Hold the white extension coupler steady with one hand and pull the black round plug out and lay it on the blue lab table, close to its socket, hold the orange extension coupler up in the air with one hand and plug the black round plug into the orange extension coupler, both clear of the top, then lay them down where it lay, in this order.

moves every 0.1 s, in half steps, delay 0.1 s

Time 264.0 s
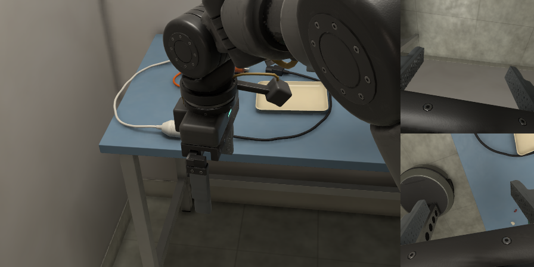C538 R549647491500600500528500596110e609560483 L495629382500600500472500404110e527542321

hold
R500504500 L500504500
R500512500e500512500 L500512500e500512500
R500524500e500526500 L500524500e501526499
R500536500e501538499 L500536500e501538499
R500546500e499544501 L500546500e499544501
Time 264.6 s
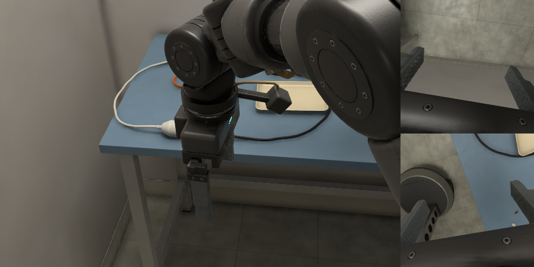C538 R549652491500600500528500596110e609565483 L495634382500600500472500404110e527546321

R500552500e499548504 L500552500e496546501
R499550499e499546504 L499550499e496544501
R499544499e499542501 L499544499e500542500
R501540499e500542500 L501542499e500540500
R501538499e501540499 L501538499e501540499
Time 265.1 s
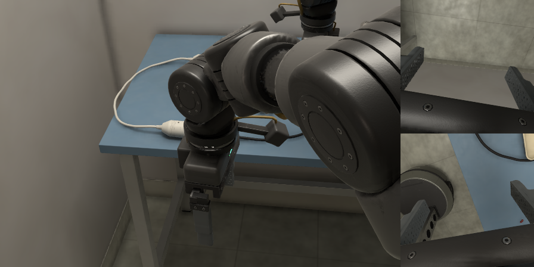C538 R549665491500600500528500596110e609577484 L495648382500600500472500404110e526558321

R500538500e501540499 L501538499e501540499
R500540500e500540500 L500540500e500542500
R500542500e500542500 L500542500e500542500
R500540500e500540500 L500540500e500542500
R500540500e500540500 L500540500e500540500
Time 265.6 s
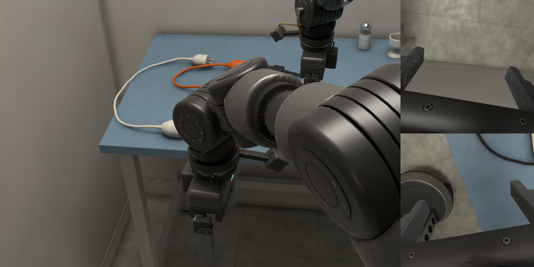C538 R549676491500600500528500596110e609588484 L495658382500600500472500404110e526569321

R501536499e501538499 L500538500e501540499
R501540499e500542500 L501540499e501542499
R500542500e500544500 L500542497e501542499
R500538500e500540497 L499536499e501540499
R499524499e503530494 L500524500e504534499
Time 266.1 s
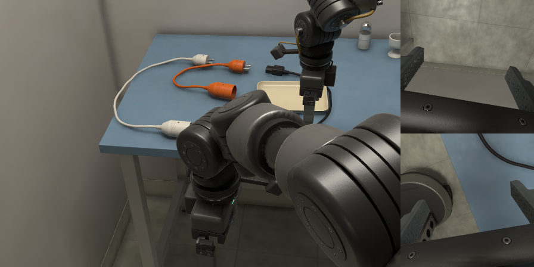C538 R549686491500600500528500596110e609599484 L495669382500600500472500404110e526580321

R500512497e501518496 L500512500e504520499
hold
R500500500
hold
hold
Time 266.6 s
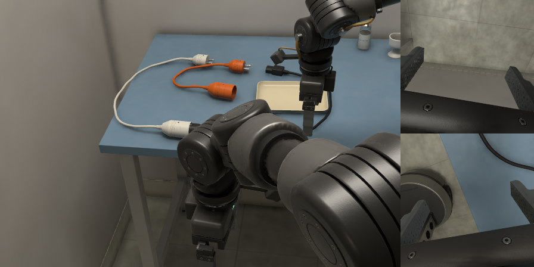C538 R549688491500600500528500596110e609601483 L495670382500600500472500404110e527583321

R480504506500500503460 L502506518507490493460
R456506513501500507460 L502510538514480486500
R435508520503498508460 L499514558521470479500
R424510523504498510471 L498516571527462473500
R418512523504498513500 L500516576527458470500
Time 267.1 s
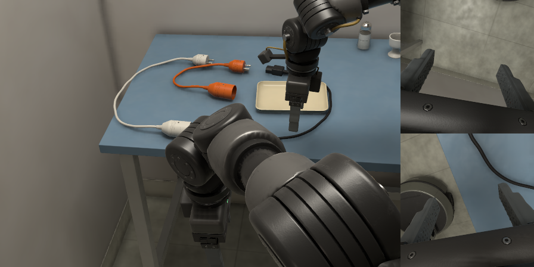C538 R536690495494600502527500596066e600602484 L495673393513598515493516402071e514590319

R415512523503498514500 L502514575527456467500
R415510526503498514500 L503514574524456465500
R414510527504500513500 L502512569522458463500
R412510526504500513500 L500510565518460462500
R414510524504498516500 L500508562517460460500
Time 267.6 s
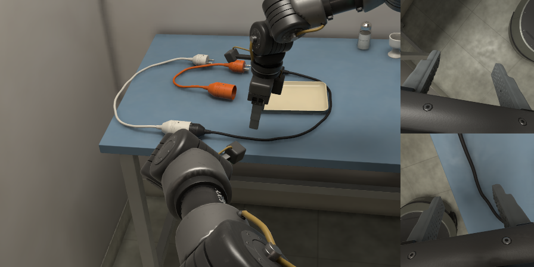C538 R514693502484599504526500596066e585606484 L495677412531585542539529413070e495608318

R414510524504498516500 L500508559515460459500
R415510526503498514500 L500506559514460458500
R417510524504498513500 L497506557513462456500
R422508522504498513500 L499508555511464455500
R436506519503500511500 L499506552510464453500
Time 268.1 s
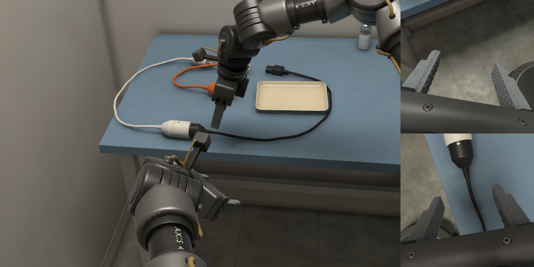C538 R492696508472596507524500597066e570612483 L495679428542564564576514436070e484629318

R452504514503500508500 L499504552510466453500
R475502509 L497504551507466453500
L497506548505468452500
L497504548505468452500
L499504547504468450500
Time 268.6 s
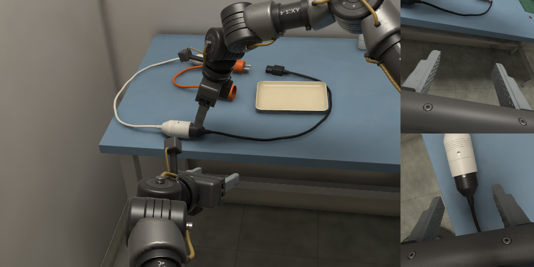C538 R485696510469595508524500597066e565614483 L494680442543541581590479462070e480649321

L496504547505468449500
L495506545505470449500
L495506542504472450500
L495504542503472449500
L493504544504472448500
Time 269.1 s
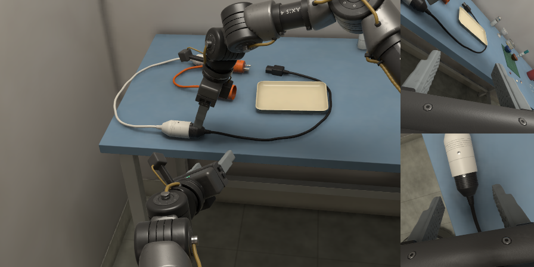C538 R485696510469595508524500597066e566614483 L493681454533520592578439485070e482669326

L495506542504474448500
L493506541504474448500
L493506541501474448500
L493506538501474448500
L492506540504474448500
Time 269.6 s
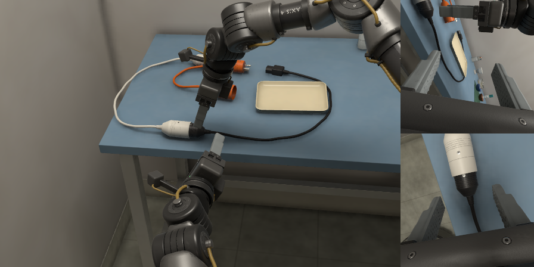C538 R485696510469595508524500597066e566614483 L491683465516506599541409498070e489685334

L492508540504474448500
L492508537504476450500
L494506528503482460500
L497504520501486473500
L499502510501492484500
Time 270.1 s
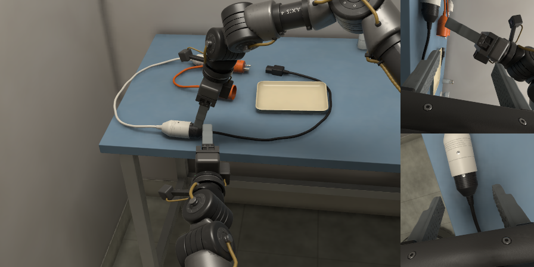C538 R485696510469595508524500597066e566614483 L489685474498500600502400500070e499694342

hold
hold
hold
R494516500
R487534501
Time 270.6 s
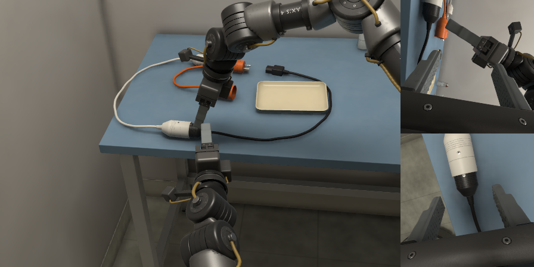C538 R485697510469595508524500597066e565614483 L489685474497500600500400500070e500694343

R483546503499498501500
R483546503
R487542504
R489534503501500501500
R493520501
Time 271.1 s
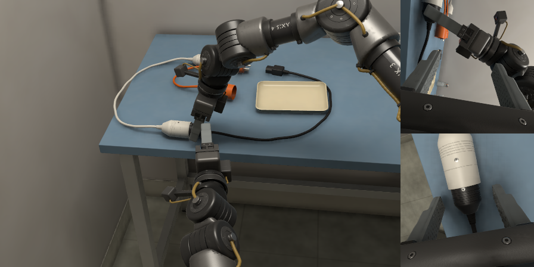C538 R481709511468594507523500597066e560622484 L489685474497500600500400500070e499694343

R499508499
hold
R500498500500500500460
R500498500500500500460
R500500500500500500460
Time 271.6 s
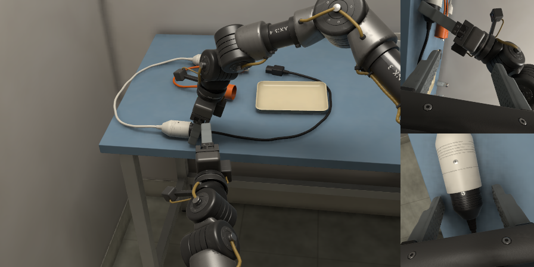C538 R481710511468594508523500597050e560622484 L489685474497500600500400500070e499694343

R500498500500500500460
R500498500500500500463
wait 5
R500496497
hold
hold
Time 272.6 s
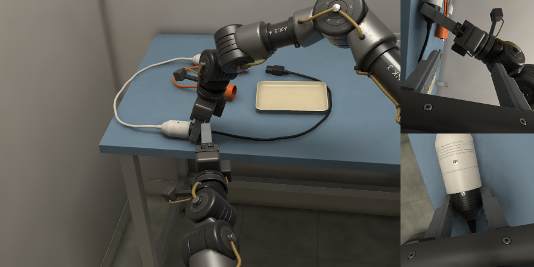C538 R480710511468595507524500597036e560622484 L489685474497500600500400500070e499694343

hold
R504480496499498501500
R510460487496498501500
R518442479493496501500
R524436470490492501500
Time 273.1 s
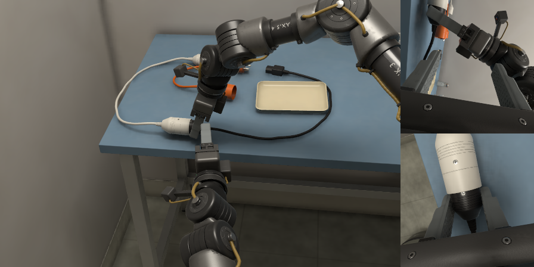C538 R482704510468594505522502597036e564618484 L489685474497500600500400500070e500694343

R532442459484488501500
R542454449482486502500
R548464440479484502500
R551472438476482502500
R552476436475482503500
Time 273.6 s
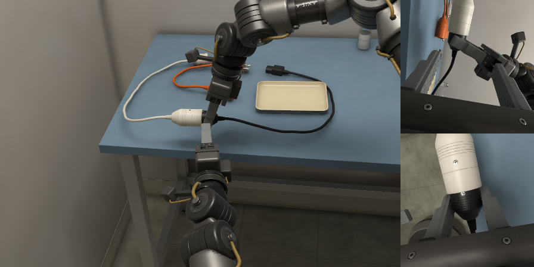C538 R492692497466593487511518598036e579613487 L489685474497500600500400500070e500694343

R551480438476482502500
R542484449480484500500
R531488463484488501500
R515492479
hold
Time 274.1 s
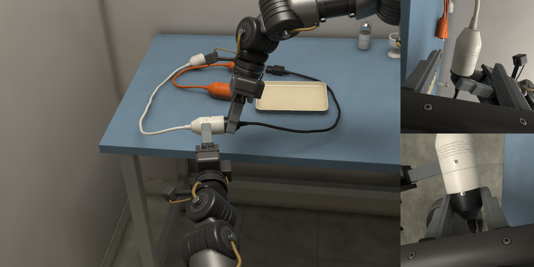C538 R503687484468589467498535594036e589615491 L489685474497500600500400500070e499694343

hold
hold
R500500480
R500502463500498500500
R501502453
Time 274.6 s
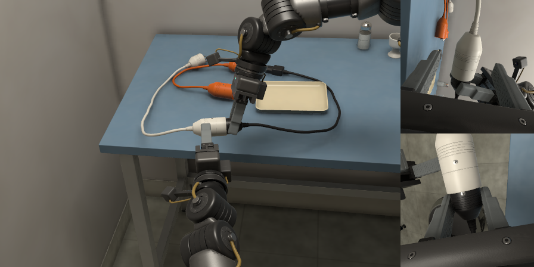C538 R503688481468588466497535594036e589614491 L489685474497500600500400500070e499694343

R500500452
R500498458
R501498465
R501498479
R501498490
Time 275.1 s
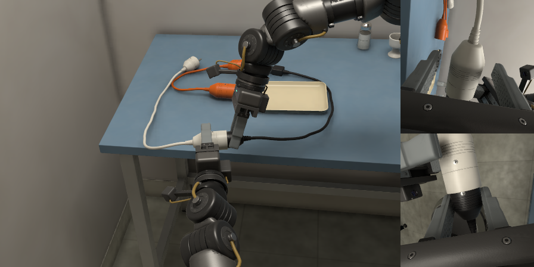C538 R503688471468589466497535594036e590614491 L489685474497500600500400500070e500694343

hold
L500500500500500500460
L500500500500500500460
L501498499500500500460
L501498499500500500460
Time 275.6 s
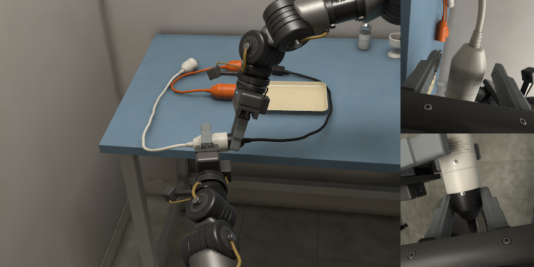C538 R503688470468589466497535594036e590614491 L489685474497500600500400500058e500694343

L499500499500500500460
L499500499500500500490
L499500499500500500490
L499498499500500500490
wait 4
R511500500
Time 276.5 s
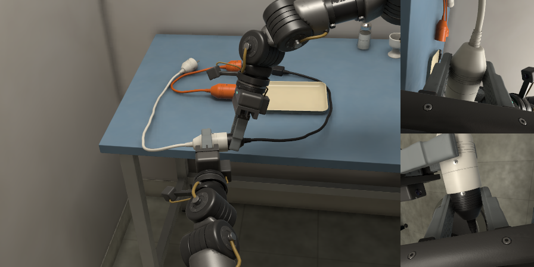C538 R503688470468588466497535594036e590614491 L489685474497500600500400500041e499694343

R523500500
R533500501
R537500500
R541500498
R544502498
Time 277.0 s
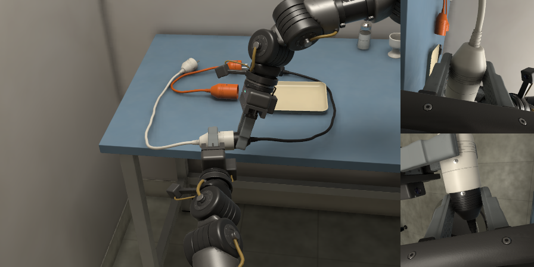C538 R508687471465588467497534594036e596616493 L494684475501499600500400499041e500694343

R549504498
R544500501
R531496500 L503498500
R525500500
R514500497
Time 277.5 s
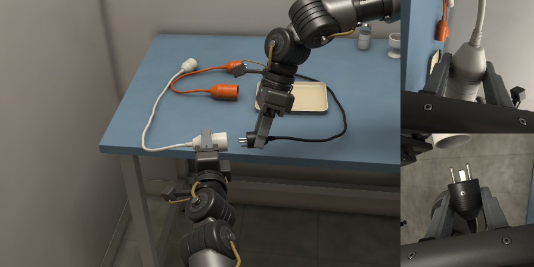C538 R517688471468588466496535594036e604618494 L489685474497500600500400500041e499694343

hold
hold
hold
R494504523506504500500
R487508547513506499500
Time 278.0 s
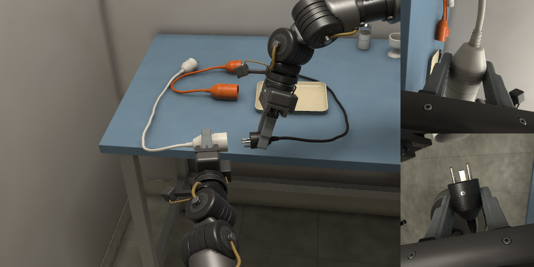C538 R518688472468589468497533594036e604618494 L489685474497500600500400500041e499694343

R479514572520510497500
R474518589525514497500
R472522599527514498500
R472524602528514500500
R475532593527514498500
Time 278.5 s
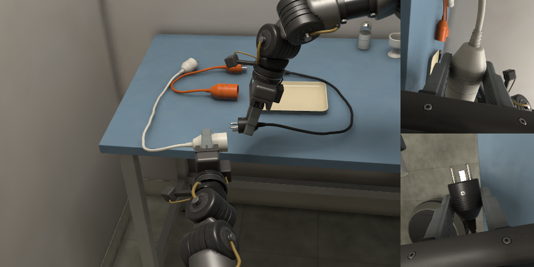C538 R511694495468594490508513599036e595614492 L489685474497500600500400500041e499694343

R479544581524512498500
R485558550517508500500
R493568521
R500558506
R501538501500500500530
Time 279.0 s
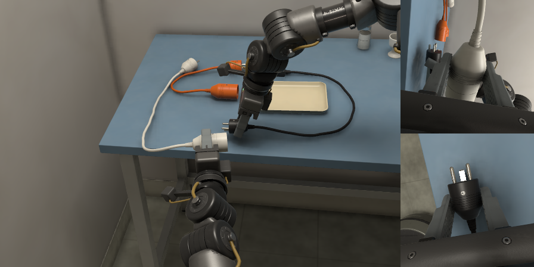C538 R508708507468595503514501599036e588619493 L489685474497500600500400500041e499694343

R501516499
R500504497
hold
hold
hold
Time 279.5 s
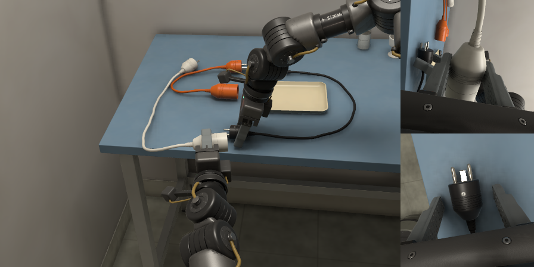C538 R508711507468595503514501599066e587621494 L489685474497500600500400500041e499694343

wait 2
R507480499
R513460496
R517438489497498503500
R515428482492496503500
R504428470483492506500
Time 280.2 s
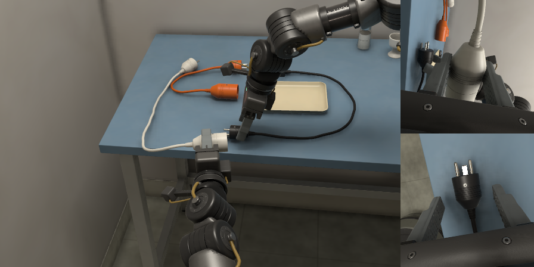C538 R510701506467594502513503599066e594616493 L489685474497500600500400500041e499694343

R491434458477490509500
R484442451473488510500
R483446446473486510500
R480446438475488509500
R478448431477490509500
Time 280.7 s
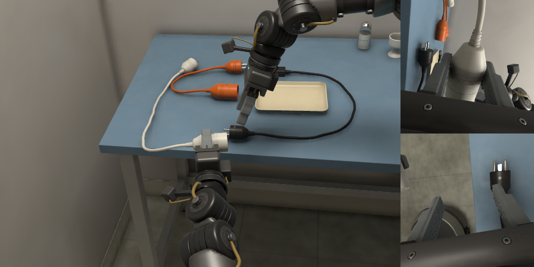C538 R508685494461589478502525597066e598615492 L489685474497500600500400500041e499694343

R478458428486494506500
R480468429493496501500
R483476441497498500500
R487484456
R494492477
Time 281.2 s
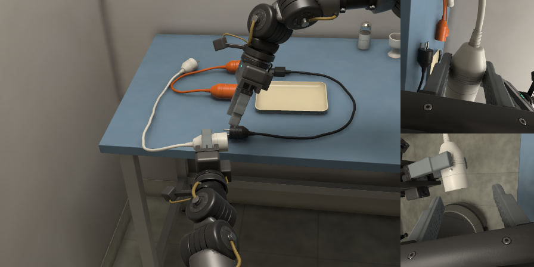C538 R502675477459586468497533594066e596612491 L489685474497500600500400500041e499694343

hold
hold
hold
R493510496
R489522492
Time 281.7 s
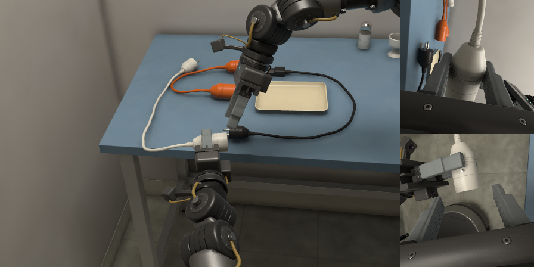C538 R502675475459585468497534594066e596612491 L489685474497500600500400500041e499694343

R486530489
R484530487
R483532486499500501500
R483532486
R487528487
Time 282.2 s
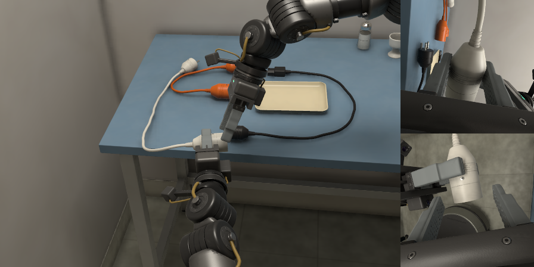C538 R498683472459585468497534594066e591615492 L489685474497500600500400500041e499694343

R490522490
R494512494
R497504497
hold
R500498500500500500460
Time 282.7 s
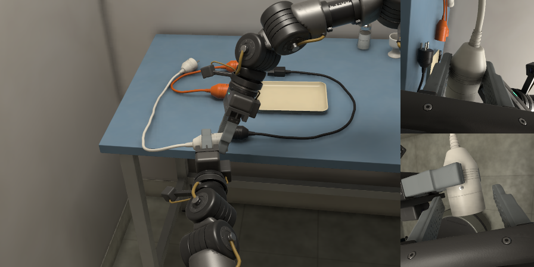C538 R496688470459585468497534594066e589616492 L489685474497500600500400500041e499694343

R500498500500500500460
R500500500500500500460
R501500499500500500460
R500500500500500500460
R500500500500500500490
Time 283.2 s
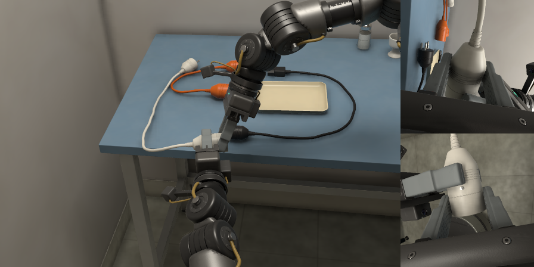C538 R496687470459585467497535594042e589616492 L489685474497500600500400500041e499694343

R500500500500500500490
R500500500500500500490
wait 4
L501498499500500500529
hold
hold
hold
R500498497
hold
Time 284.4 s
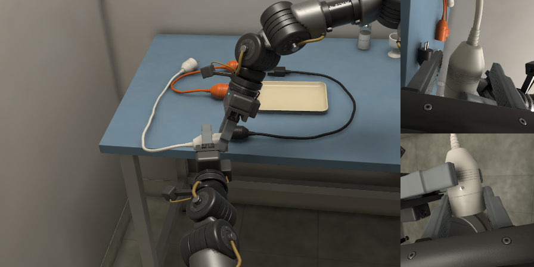C538 R496688470459585467497535594042e589616492 L489685474497500600500400500070e499694343

R500498511
R500498534
R495500557503502500500
R488504575506504500500
R474508584511508500500
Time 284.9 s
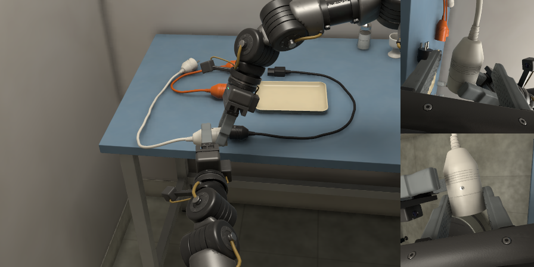C538 R495688479459586469498534594042e587617492 L489685474497500600500400500070e499694343

R455514585520516500500 L499500499
R440518587527520498500
R434520587531522497500
R437526584530524498500
R441534579528522500500
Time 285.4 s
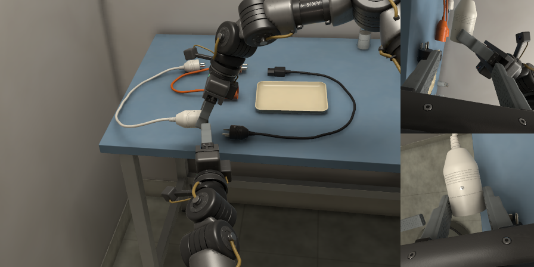C538 R481692502458590493513514598042e570616486 L489685474497500600500400500070e499694343

R455550562523518500500
R473568535514510500500
R489568514
R499550504501502501500
R500528500501502501525
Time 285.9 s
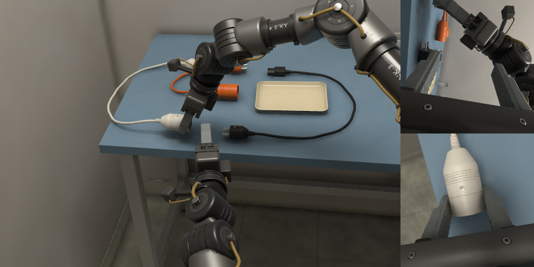C538 R473707514458590509523501597042e560625485 L489685474497500600500400500070e499694343

hold
hold
hold
hold
hold
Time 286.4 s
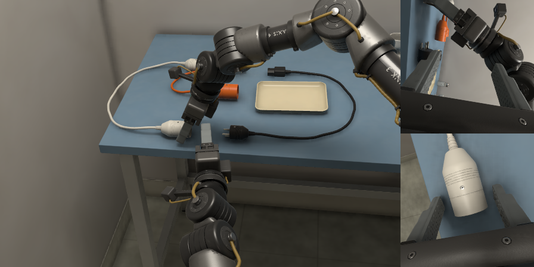C538 R473710513458590510524500597067e559625486 L489685474497500600500400500070e499694343

hold
hold
R511478497 L524498498500506500500
R523456494 L551498497500512500500
R534434494 L576498494500516500500
R542426503 L588498491500520500500
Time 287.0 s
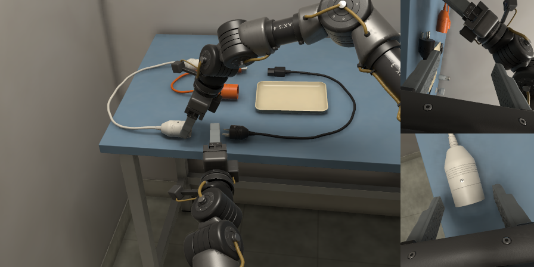C538 R477701513458590510524500597067e565620486 L499685474505500600500400500070e500696342

R552444529 L578498493500518500500
R562470556 L555498495500514500500
R567494577 L530500498
R568504585499498499500
R565508585
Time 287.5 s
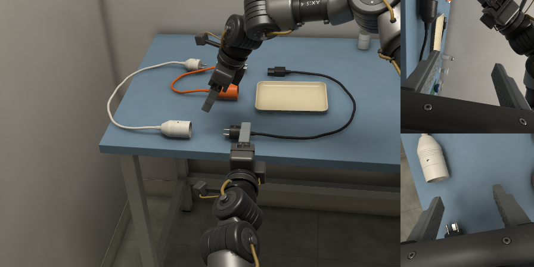C538 R494694528458590509523501597067e579618491 L511685472514500599500400500070e500698342

R565508585
R565506585501500499500 L500500500
R561506580
R548506565
R533504544
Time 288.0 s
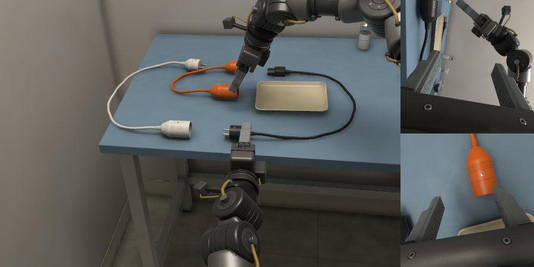C538 R510696549458590509522501597067e584624495 L511685473514500599500400500070e500698342

R518500521
R506498506
hold
hold
hold
hold
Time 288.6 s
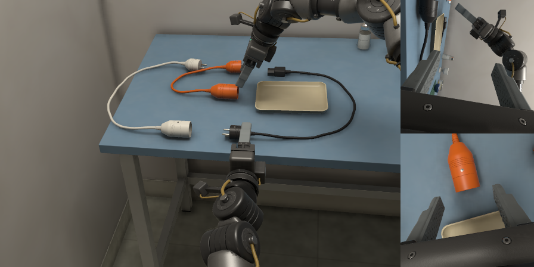C538 R512696552459591509523500597067e584624495 L511685473514500599500400500070e500698342

R494512500501498501500
R487524501
R483534503500496500500
R483536503
R482534502500498500500
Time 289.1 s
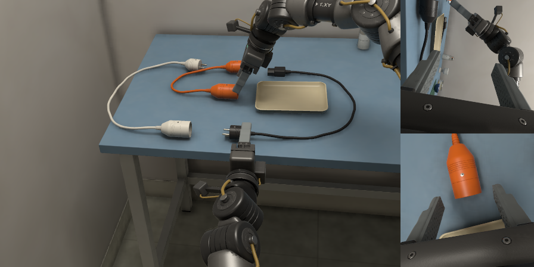C538 R509703553458591508520500598067e581629496 L511685473514500599500400500070e500698342

R482532502500498500500
R484530501501496501500
R487526501
R493516501
hold
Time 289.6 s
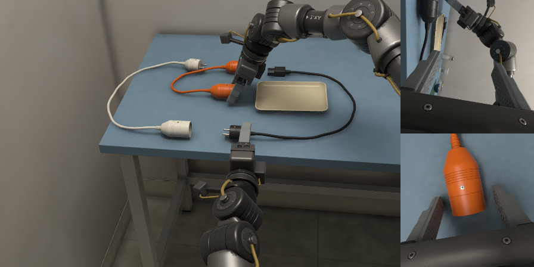C538 R505710553458590508518500598067e577634496 L511685473514500599500400500070e500698342

hold
R501498499500500500460
R500498500500500500460
R500500500500500500460
R500500500500500500460
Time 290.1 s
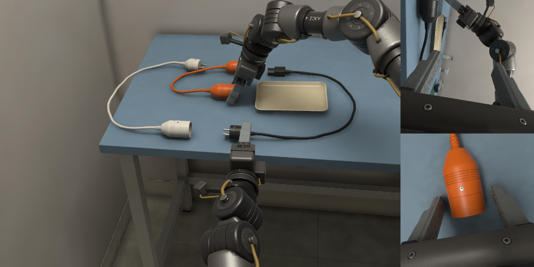C538 R505710553458590508518500598050e577634496 L511685473514500599500400500070e500698342

R501498499500500500460
R501498499501500499490
R499498499501500499490
R499498499500500500490
hold
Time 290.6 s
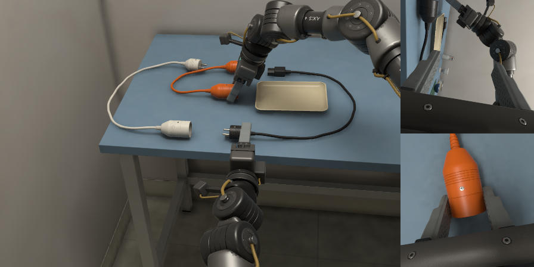C538 R505710553458591508518499598042e576634496 L511685472514500599500400500070e500698342

hold
hold
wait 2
R503480486499500501500
R506458472497500500500
R510434456494498500500
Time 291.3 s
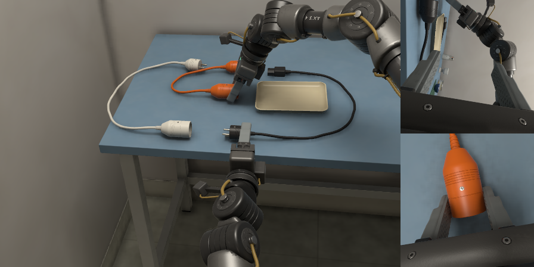C538 R505708551458590508518500598042e579630496 L511685473514500599500400500070e500698342

R510420442493498501500
R512426428490498501500e548442486
R517442418489498500500
R518460411487498501500
R517472407487498501500
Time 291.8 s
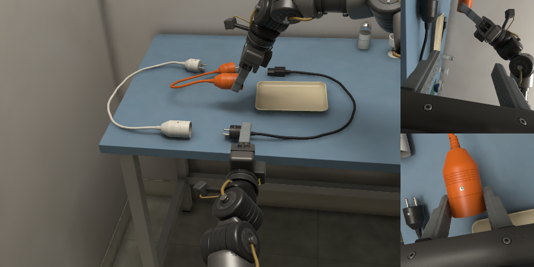C538 R509691534457590500517508598042e592618493 L511685472514500599500400500070e500698342

R518484408487498501500
R518492408487498501500
R517496407487498501500
R517498407487498501500
R518498408487498501500
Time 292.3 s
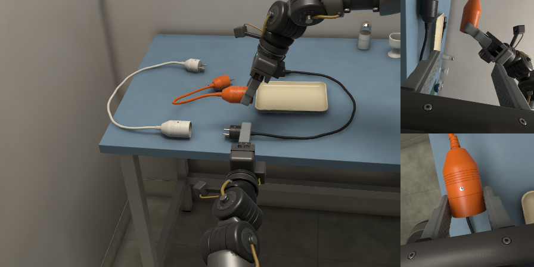C538 R513688510455589490516518597042e606618494 L511685473514500599500400500070e500698342

R517498409486498503500
R518498408486498503500
R517498412489498503500
R514498426490498501500
R508498446492498500500
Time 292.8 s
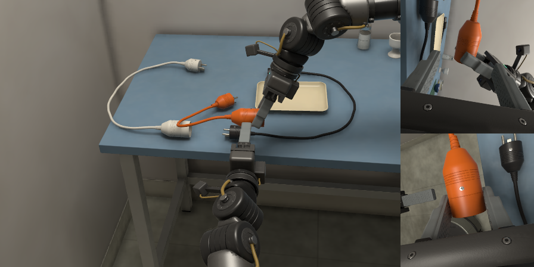C538 R518687486453586481514529595042e614623496 L511685473514500599500400500070e500697342

R506500472
hold
R501500499
hold
hold
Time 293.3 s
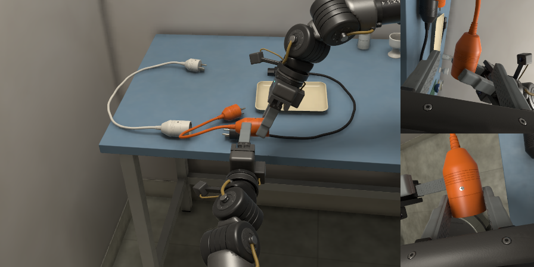C538 R519687481454586477514532594042e615624496 L511685473514500599500400500070e500698342

R483498497501498501500 L486498506501498501500
R467498496500496503500 L470498513501496501500
R459500493 L466498514500496500500
R463500486500498503500 L469498511500496500500
R474498472500498503500 L484498507
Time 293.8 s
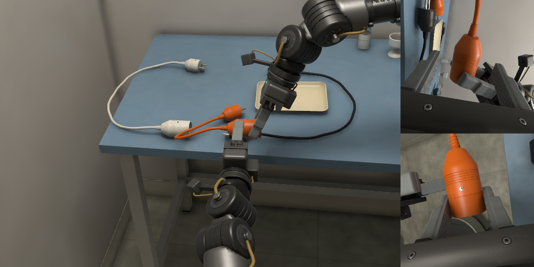C538 R513688480454586477512532594042e608620495 L505685475512500599500400500070e501695344

R487496462
R494498460 L500498500
R497498466
R498498479
R500498492
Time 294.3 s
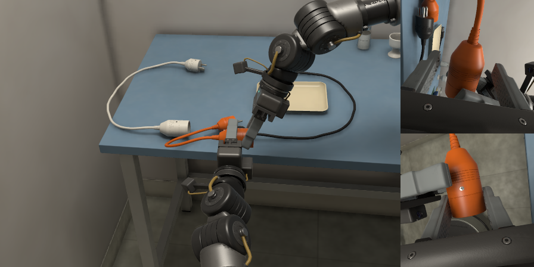C538 R509687471453585476511532594042e605618494 L504684476511500599500400500070e501694344

L501500499
L501500499500500500460
L500500500500500500460
L500500500500500500460
L501500499500500500460
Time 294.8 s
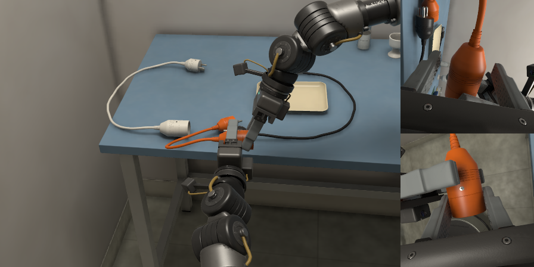C538 R510687470453585476511532594042e605618494 L504684476511500599500400500055e501694344

L501500499500500500460
L499498499500500500490
L499498499500500500490
L499500499500500500490
R500500500
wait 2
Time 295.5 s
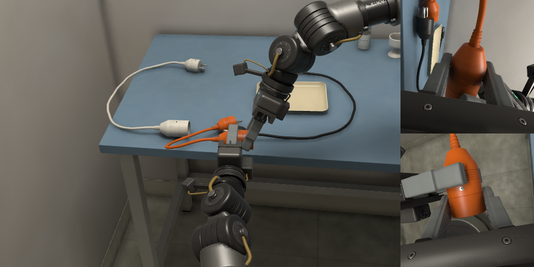C538 R509687470453585476510532594042e605618494 L504684476511500599501400500041e501694344

L501498499
hold
hold
R500500500500500500525
hold
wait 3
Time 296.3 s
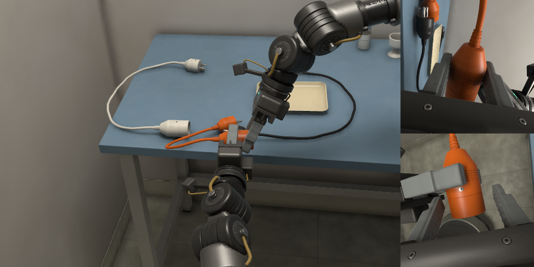C538 R509687471453585476510532594067e605618494 L504684476511500599500400500041e501694344

hold
R510498499
R527498496
R547502498
R559508508
R555518529
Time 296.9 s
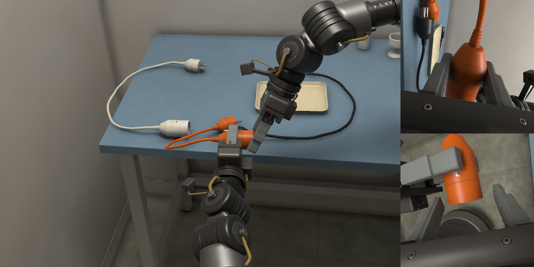C538 R517688471453585476510532594067e614623496 L504684476511500599500400500041e501694344

R541530555501500499500
R519536575506500491500
R496532586513500484500
R478520582520500480500
R466508574523500477500
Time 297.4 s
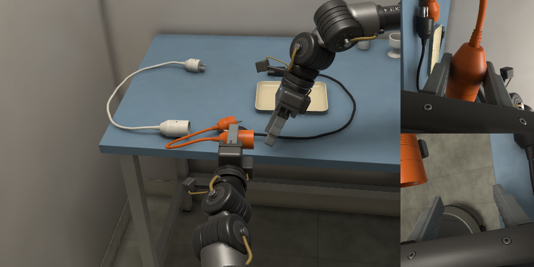C538 R522695488459589481512526596067e611623496 L504684476511500599500400500041e501694344

R459502567524500476482
R458502562524500476500
R461500554523498477500
R468498541517498483500
R479498527511500489500
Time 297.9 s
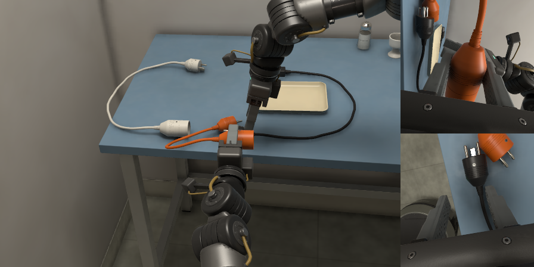C538 R512696504479598499514504599049e584610487 L504684476511500599500400500041e501694344

hold
hold
hold
hold
R499516499
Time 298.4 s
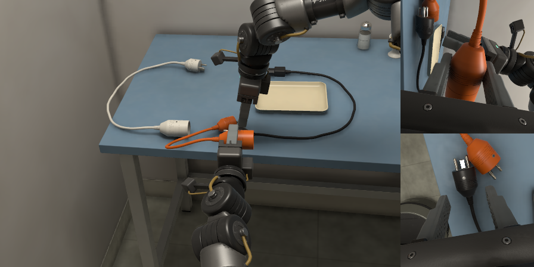C538 R511696507483598502514500599049e581609486 L504684476511500599500400500041e501694344

R500532500
R501544499500502500500
R501546499 L500500500
R499542499
R494538500
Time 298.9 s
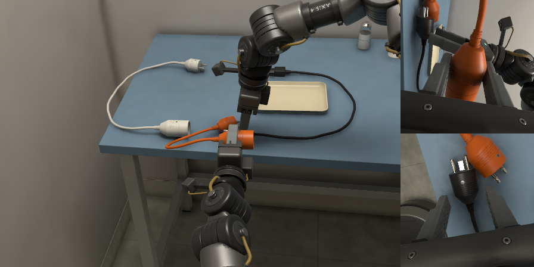C538 R511706507483598503515500599049e580614489 L504684476511500599500400500041e501694344

R489528500501500501500
R484516501
R489506500
hold
hold
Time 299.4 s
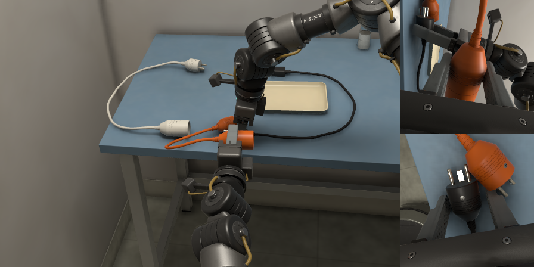C538 R508711507482598503515500599049e577617489 L504684476511500599500400500041e501694344

R500498500500500500460
R500498500500500500460
R500500500500500500460
R501500499500500500463
hold
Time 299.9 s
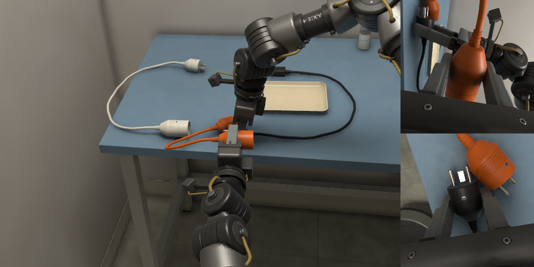C538 R508711507482598503515500599036e577617489 L504684476511500599500400500041e501694344

hold
hold
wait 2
R503478497
R506454491497500500500
R511430483494500500500
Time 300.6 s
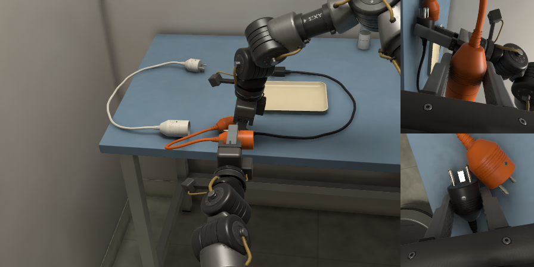C538 R508708507482598503515500599036e578614488 L504685476511500599500400500041e501694344

R518420476493500501500
R531430460487498501500
R546448442480498503500
R558472428475498503500
R565490418472496503500
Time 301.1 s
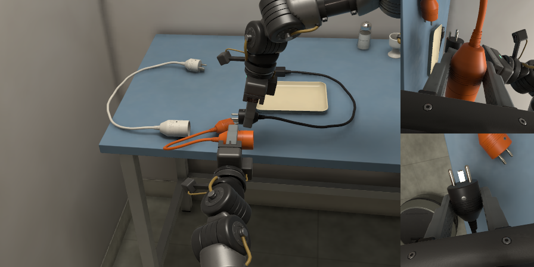C538 R516692496480598491514512598036e594609489 L504684476511500599500400500041e501694344

R562500415470496502500
R555502416473496502500
R531494423479498502500
R505486432486498500500
R486480446
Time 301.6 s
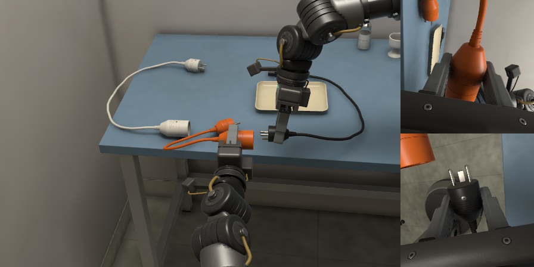C538 R529690475478593470511533594036e608616493 L504684476511500599501400500041e501694344

R480484460
R487490479
R496496493
hold
hold
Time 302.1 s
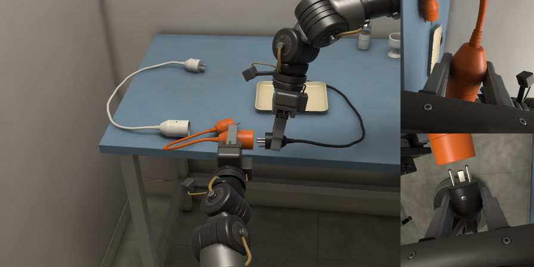C538 R526688468478592468510535593036e605614492 L504684476511500599500400500041e501694344

R492498500
R483498500499502501500
R482500502
R483500503
R484498501
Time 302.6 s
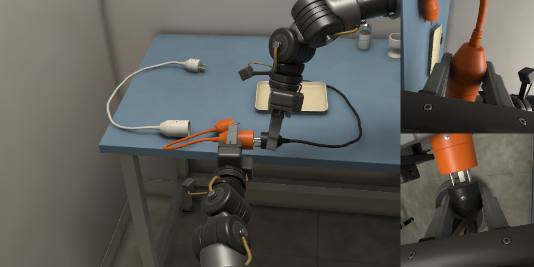C538 R523688469478592468511535593036e602613492 L504684476511500599500400500041e501694344

R486498500
R487498501
R486498503
R489498500
hold
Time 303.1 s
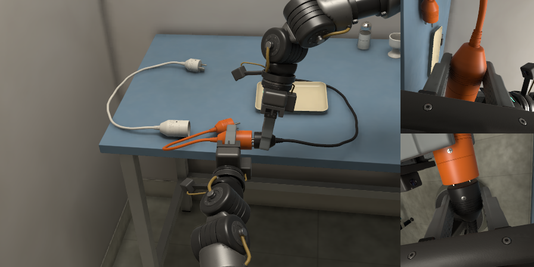C538 R519688469478592468511535593036e599612491 L503685476510500599500400500041e501694344

hold
R497498500
hold
R489498500
R482498502
R475498503
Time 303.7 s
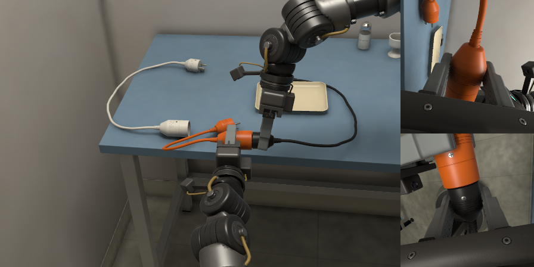C538 R518688469479592468511535593036e597611490 L503685476510501599500400500041e501694344

R472498503
R472496503
R469496503
R466496506
R466494506
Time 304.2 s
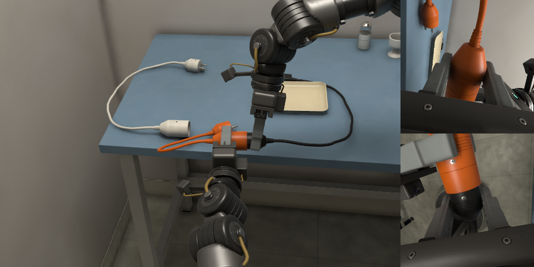C538 R514688469481592467511535593036e592610489 L500685476507501600500400501041e500694344

R470494504
hold
hold
R492494503501504507500
R501496501
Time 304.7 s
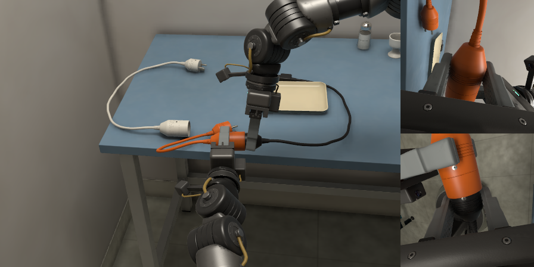C538 R513688470481592467510535593036e591610489 L499685476507501600500400501041e501694344

R511496500 L534494500503508500500
R517496500
R521498498
R520498497
R514500497
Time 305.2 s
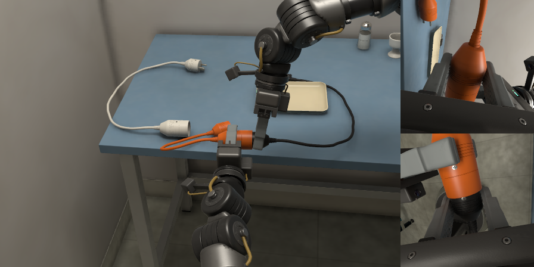C538 R517687469477592468511535593036e598612490 L504684476511500599501400500041e501695344

R508500497
hold
hold
R499498499
R494498500 L492500500500498500529
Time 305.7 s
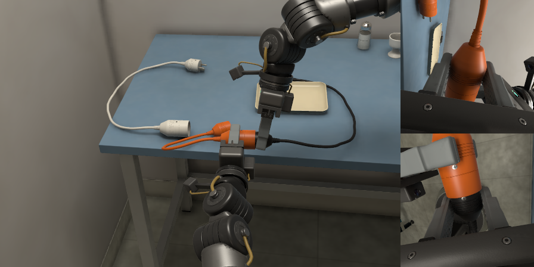C538 R518687469477592468511535593036e598612491 L505684476512500599500400500041e501695344

L493500499
R499500499
hold
hold
hold
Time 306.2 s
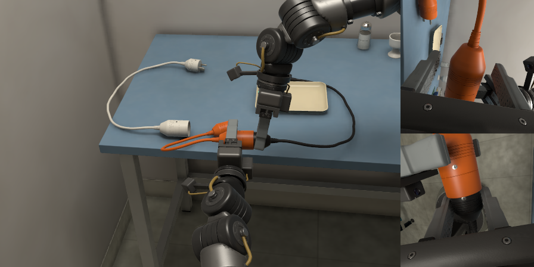C538 R517688469478592468511535593036e597612490 L504684476511500599501400500070e501694344

hold
hold
R503498523
R504496549
R503494571503500500500
R496490583508500500500 L500500497
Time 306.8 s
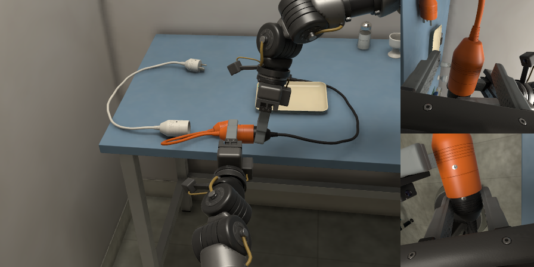C538 R518687479478592468511535593036e598612490 L504684476511500599501400500070e501695344

R481480588518502498500 L499500484
R466472591527502498500 L496500467
R461480594528504497500 L494498458
R462494598527508496500 L494498455e474512458
R468512601523510497500 L496500462
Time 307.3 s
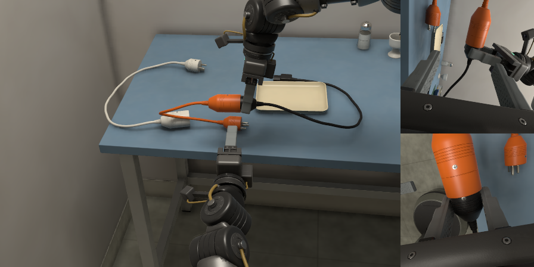C538 R510683503480597487514516598036e584605484 L503684468511500599500400500070e497698337

R474524601518512498500 L497502469
R481532602517516500500 L498500482
R488532603516516499500
R498532605511516497500
R505532606507518499500 L500500500
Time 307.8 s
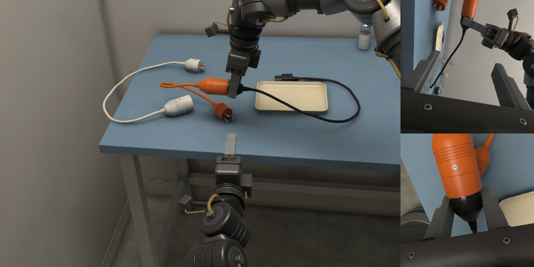C538 R506690530481598502527503596036e569614484 L503684463511500599500400500070e494699333

R515536602506518500500
R520542593504518501500
R517558565501512501500
R509570537501508501500
R503562514
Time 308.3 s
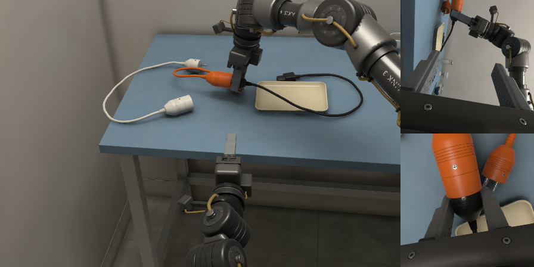C538 R509704550482598506539501592036e561630489 L503685464511500599501400500070e494699333

R501544504501500501530
R500520500
R501506499500500500500
hold
hold
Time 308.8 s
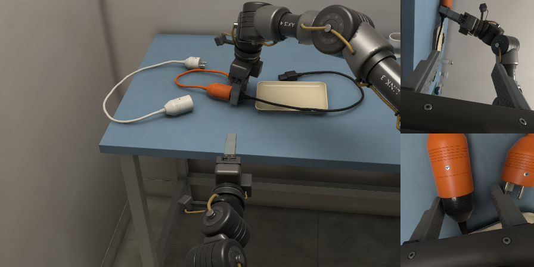C538 R510710551482598507539501592066e562634490 L503684463511500599501400500070e494699333

hold
hold
hold
R504474499
R510448496
R514422491
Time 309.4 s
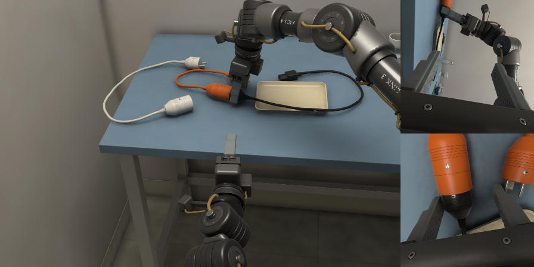C538 R511705551481598507539501592066e563630490 L502685464511500599500400500070e494699333

R517412491
R514420494
R510444496
R504472499
R501490499
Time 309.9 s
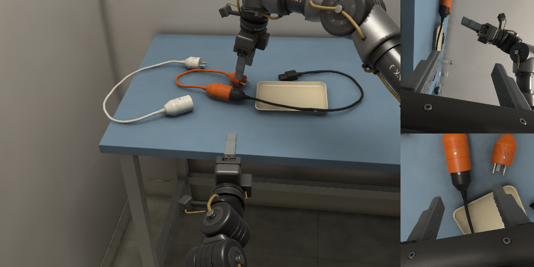C538 R514688549481598507539501592066e564621486 L503684463511500599501400500070e494699333

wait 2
R500500500
hold
R489496497503494503494
R473488493506486506500
R458480489509478511500
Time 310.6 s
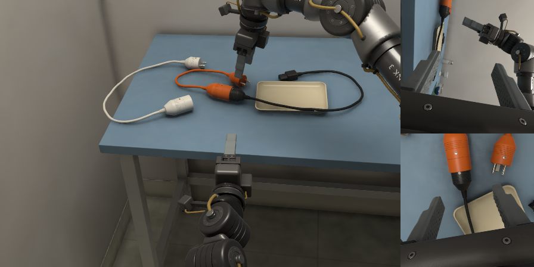C538 R512688549480598507536500593060e564620486 L503684463511500599501400500070e494699333

R448476488510472516500
R443476489510470516500
R442476488510470516500
R442476488511468517500
R443476486511468517500
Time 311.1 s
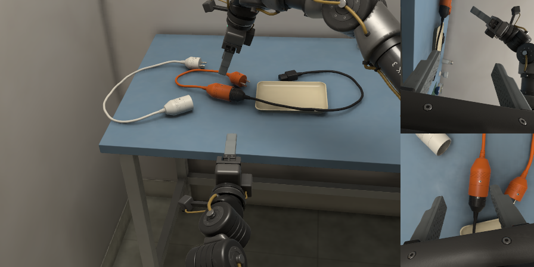C538 R498682546465593509511495599060e565619485 L503684463511500599501400500070e494699333

R443476486511470517500
R442474485511470517500
R446476486510472516500
R455480489509476511500
R469486492506484508500
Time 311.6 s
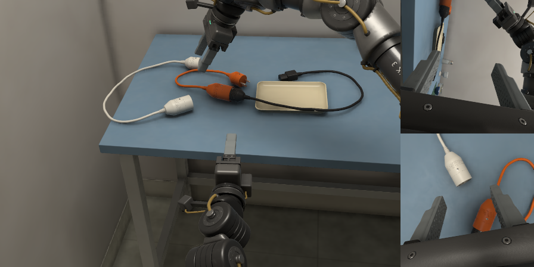C538 R483675542451587506485485598060e562620485 L503684463511500599501400500070e494699333

hold
R499498499501498501500
hold
hold
R500504500 L500504497
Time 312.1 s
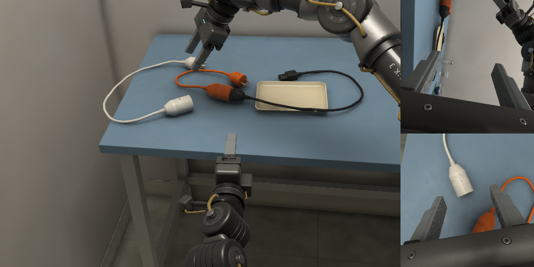C538 R480674542448585505480482596060e562620485 L503684463511500599501400500070e494699333

R500516500e503516500 L501516499e499516499
R500532500e503534500 L500532500e500534500
R500546500e501544501 L499546501e501546501
R499552499e503546503 L500554500e503548500
R500548500e503544503 L501550499e501546499
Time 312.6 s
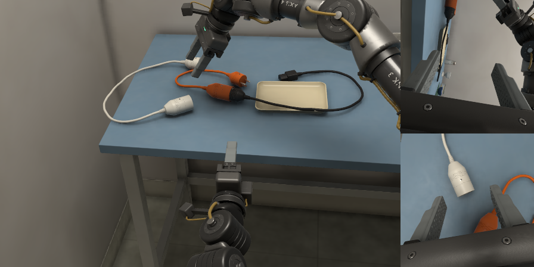C538 R480682542448585505480482596060e562629485 L503692463511500599500400500070e495708333

R501542499e501542501 L501542499e500542500
R501538499e500540500 L499534499e500538500
R500536500e500538500 L500534500e499538501
R500528500e499538496 L500528500e496534501
L500514500
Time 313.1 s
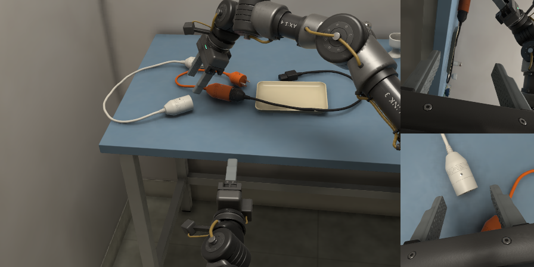C538 R480693542448585505480482596060e562639485 L503704463511500599500400500070e495719333

hold
hold
hold
hold
R496518499499500501500
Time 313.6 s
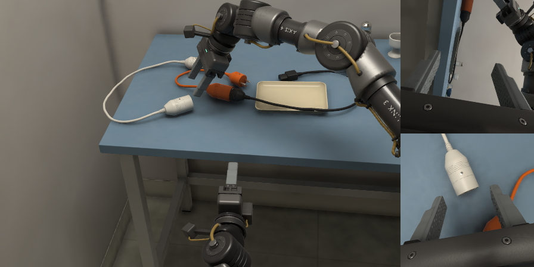C538 R480694542448585505480482596060e562640485 L503704463511500599501400500070e494719333

R493534499
R489544500
R484542501 L500500500
R483536500
R484530499
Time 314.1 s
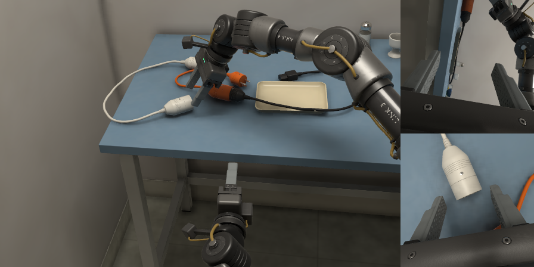C538 R477703542448585505480483597060e560646486 L503704463511500599500400500070e494719333

R486524500
R487520501
R492512500
hold
hold
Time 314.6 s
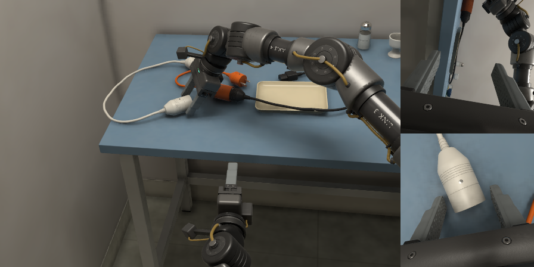C538 R474709542448585505480483597060e557649486 L503704463511500599500400500070e494719333

R501500499500500500460
R500500500500500500460
R500500500500500500460
R500500500500500500460
R500498500500500500490
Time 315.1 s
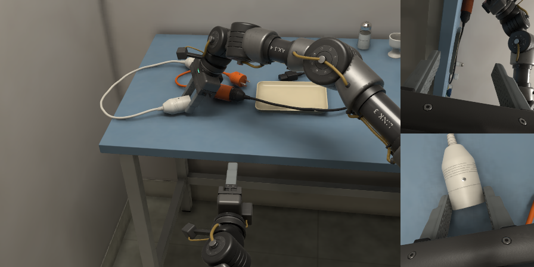C538 R474709542448585505480483597043e557650486 L503704463511500599501400500070e494719333

R500498500500500500490
R501500499500500500490
R501500499
hold
hold
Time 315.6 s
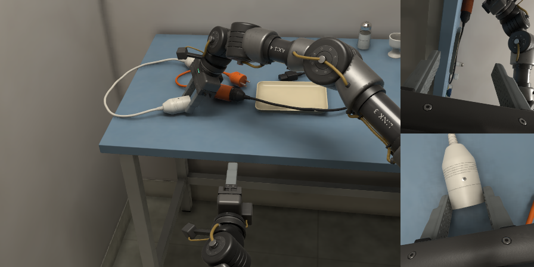C538 R474709542448585505480483597043e557650486 L503704463511500599501400500070e494719333

hold
R500478497
R499460490500504500500
R498464465500516500500
R500480435500528500500
R502490421500534500500
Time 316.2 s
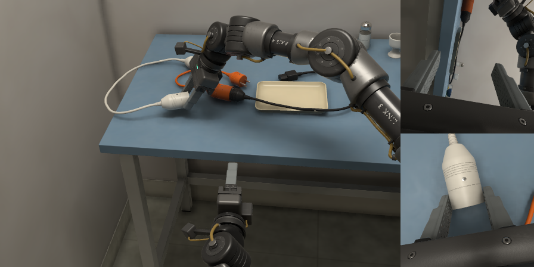C538 R474703535448585510491483598042e562640485 L503704463511500599500400500070e494719333

R502494418500534500500
R502498418499534499500
R502502421499532499500
R503512441500524500500
R501524465500516500500e494508503
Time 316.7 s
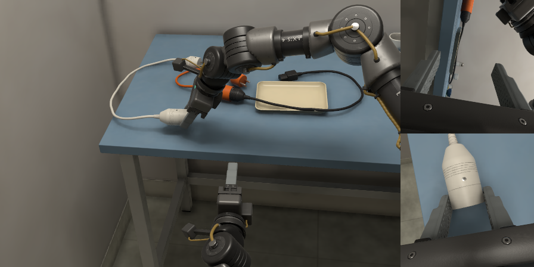C538 R475703515454585525520482596043e566630481 L503704463511500599501400500070e494719333

R499528484
R500528497500502500516
R499514499
hold
hold
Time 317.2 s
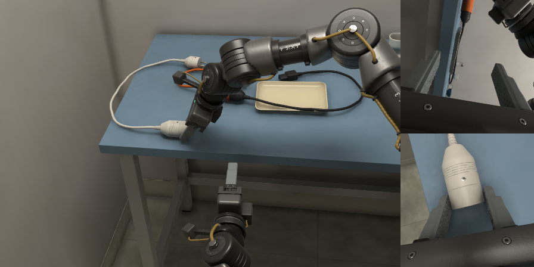C538 R474708513455585527524482596059e566633482 L503704463511500599501400500070e494719333

hold
hold
R501500499
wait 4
R507486496
R517470491
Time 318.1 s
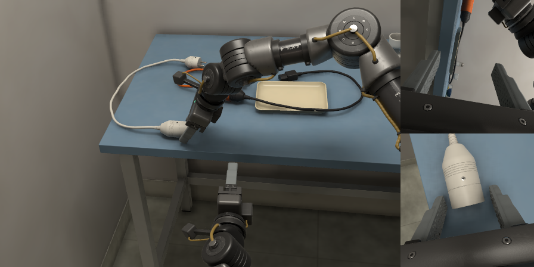C538 R475708513455585527524483596059e566633482 L503704463511500599501400500070e494719333

R525450486
R532440481
R534436480
R532440481
R525452486499500499500
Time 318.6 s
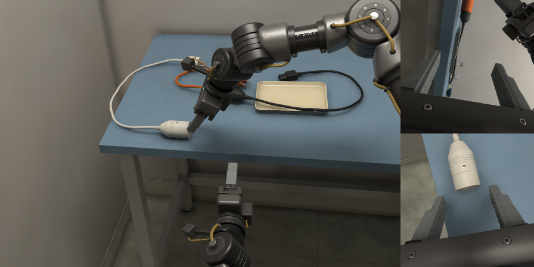C538 R482694509454585527524483596059e576624481 L503704463511500599501400500070e494719333

R518468490
R508484494
hold
hold
hold
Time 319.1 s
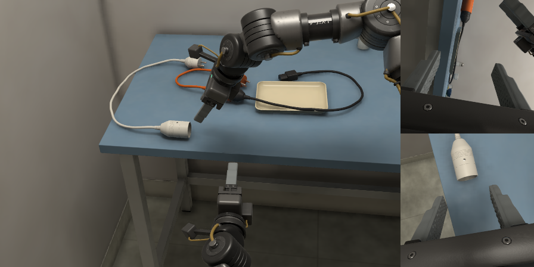C538 R485688507455585526524483596059e579622480 L503704463511500599501400500070e494719333

hold
hold
hold
hold
hold
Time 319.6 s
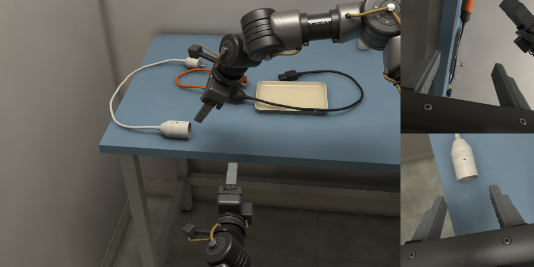C538 R485688507455585526524483596059e578622480 L503704463511500599501400500070e494719333

hold
hold
hold
hold
hold
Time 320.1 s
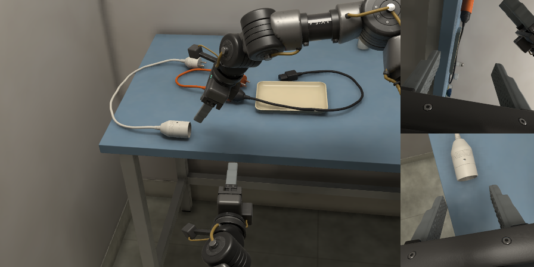C538 R485688507455585526524483596059e578622480 L503704463511500599501400500070e494719333

done
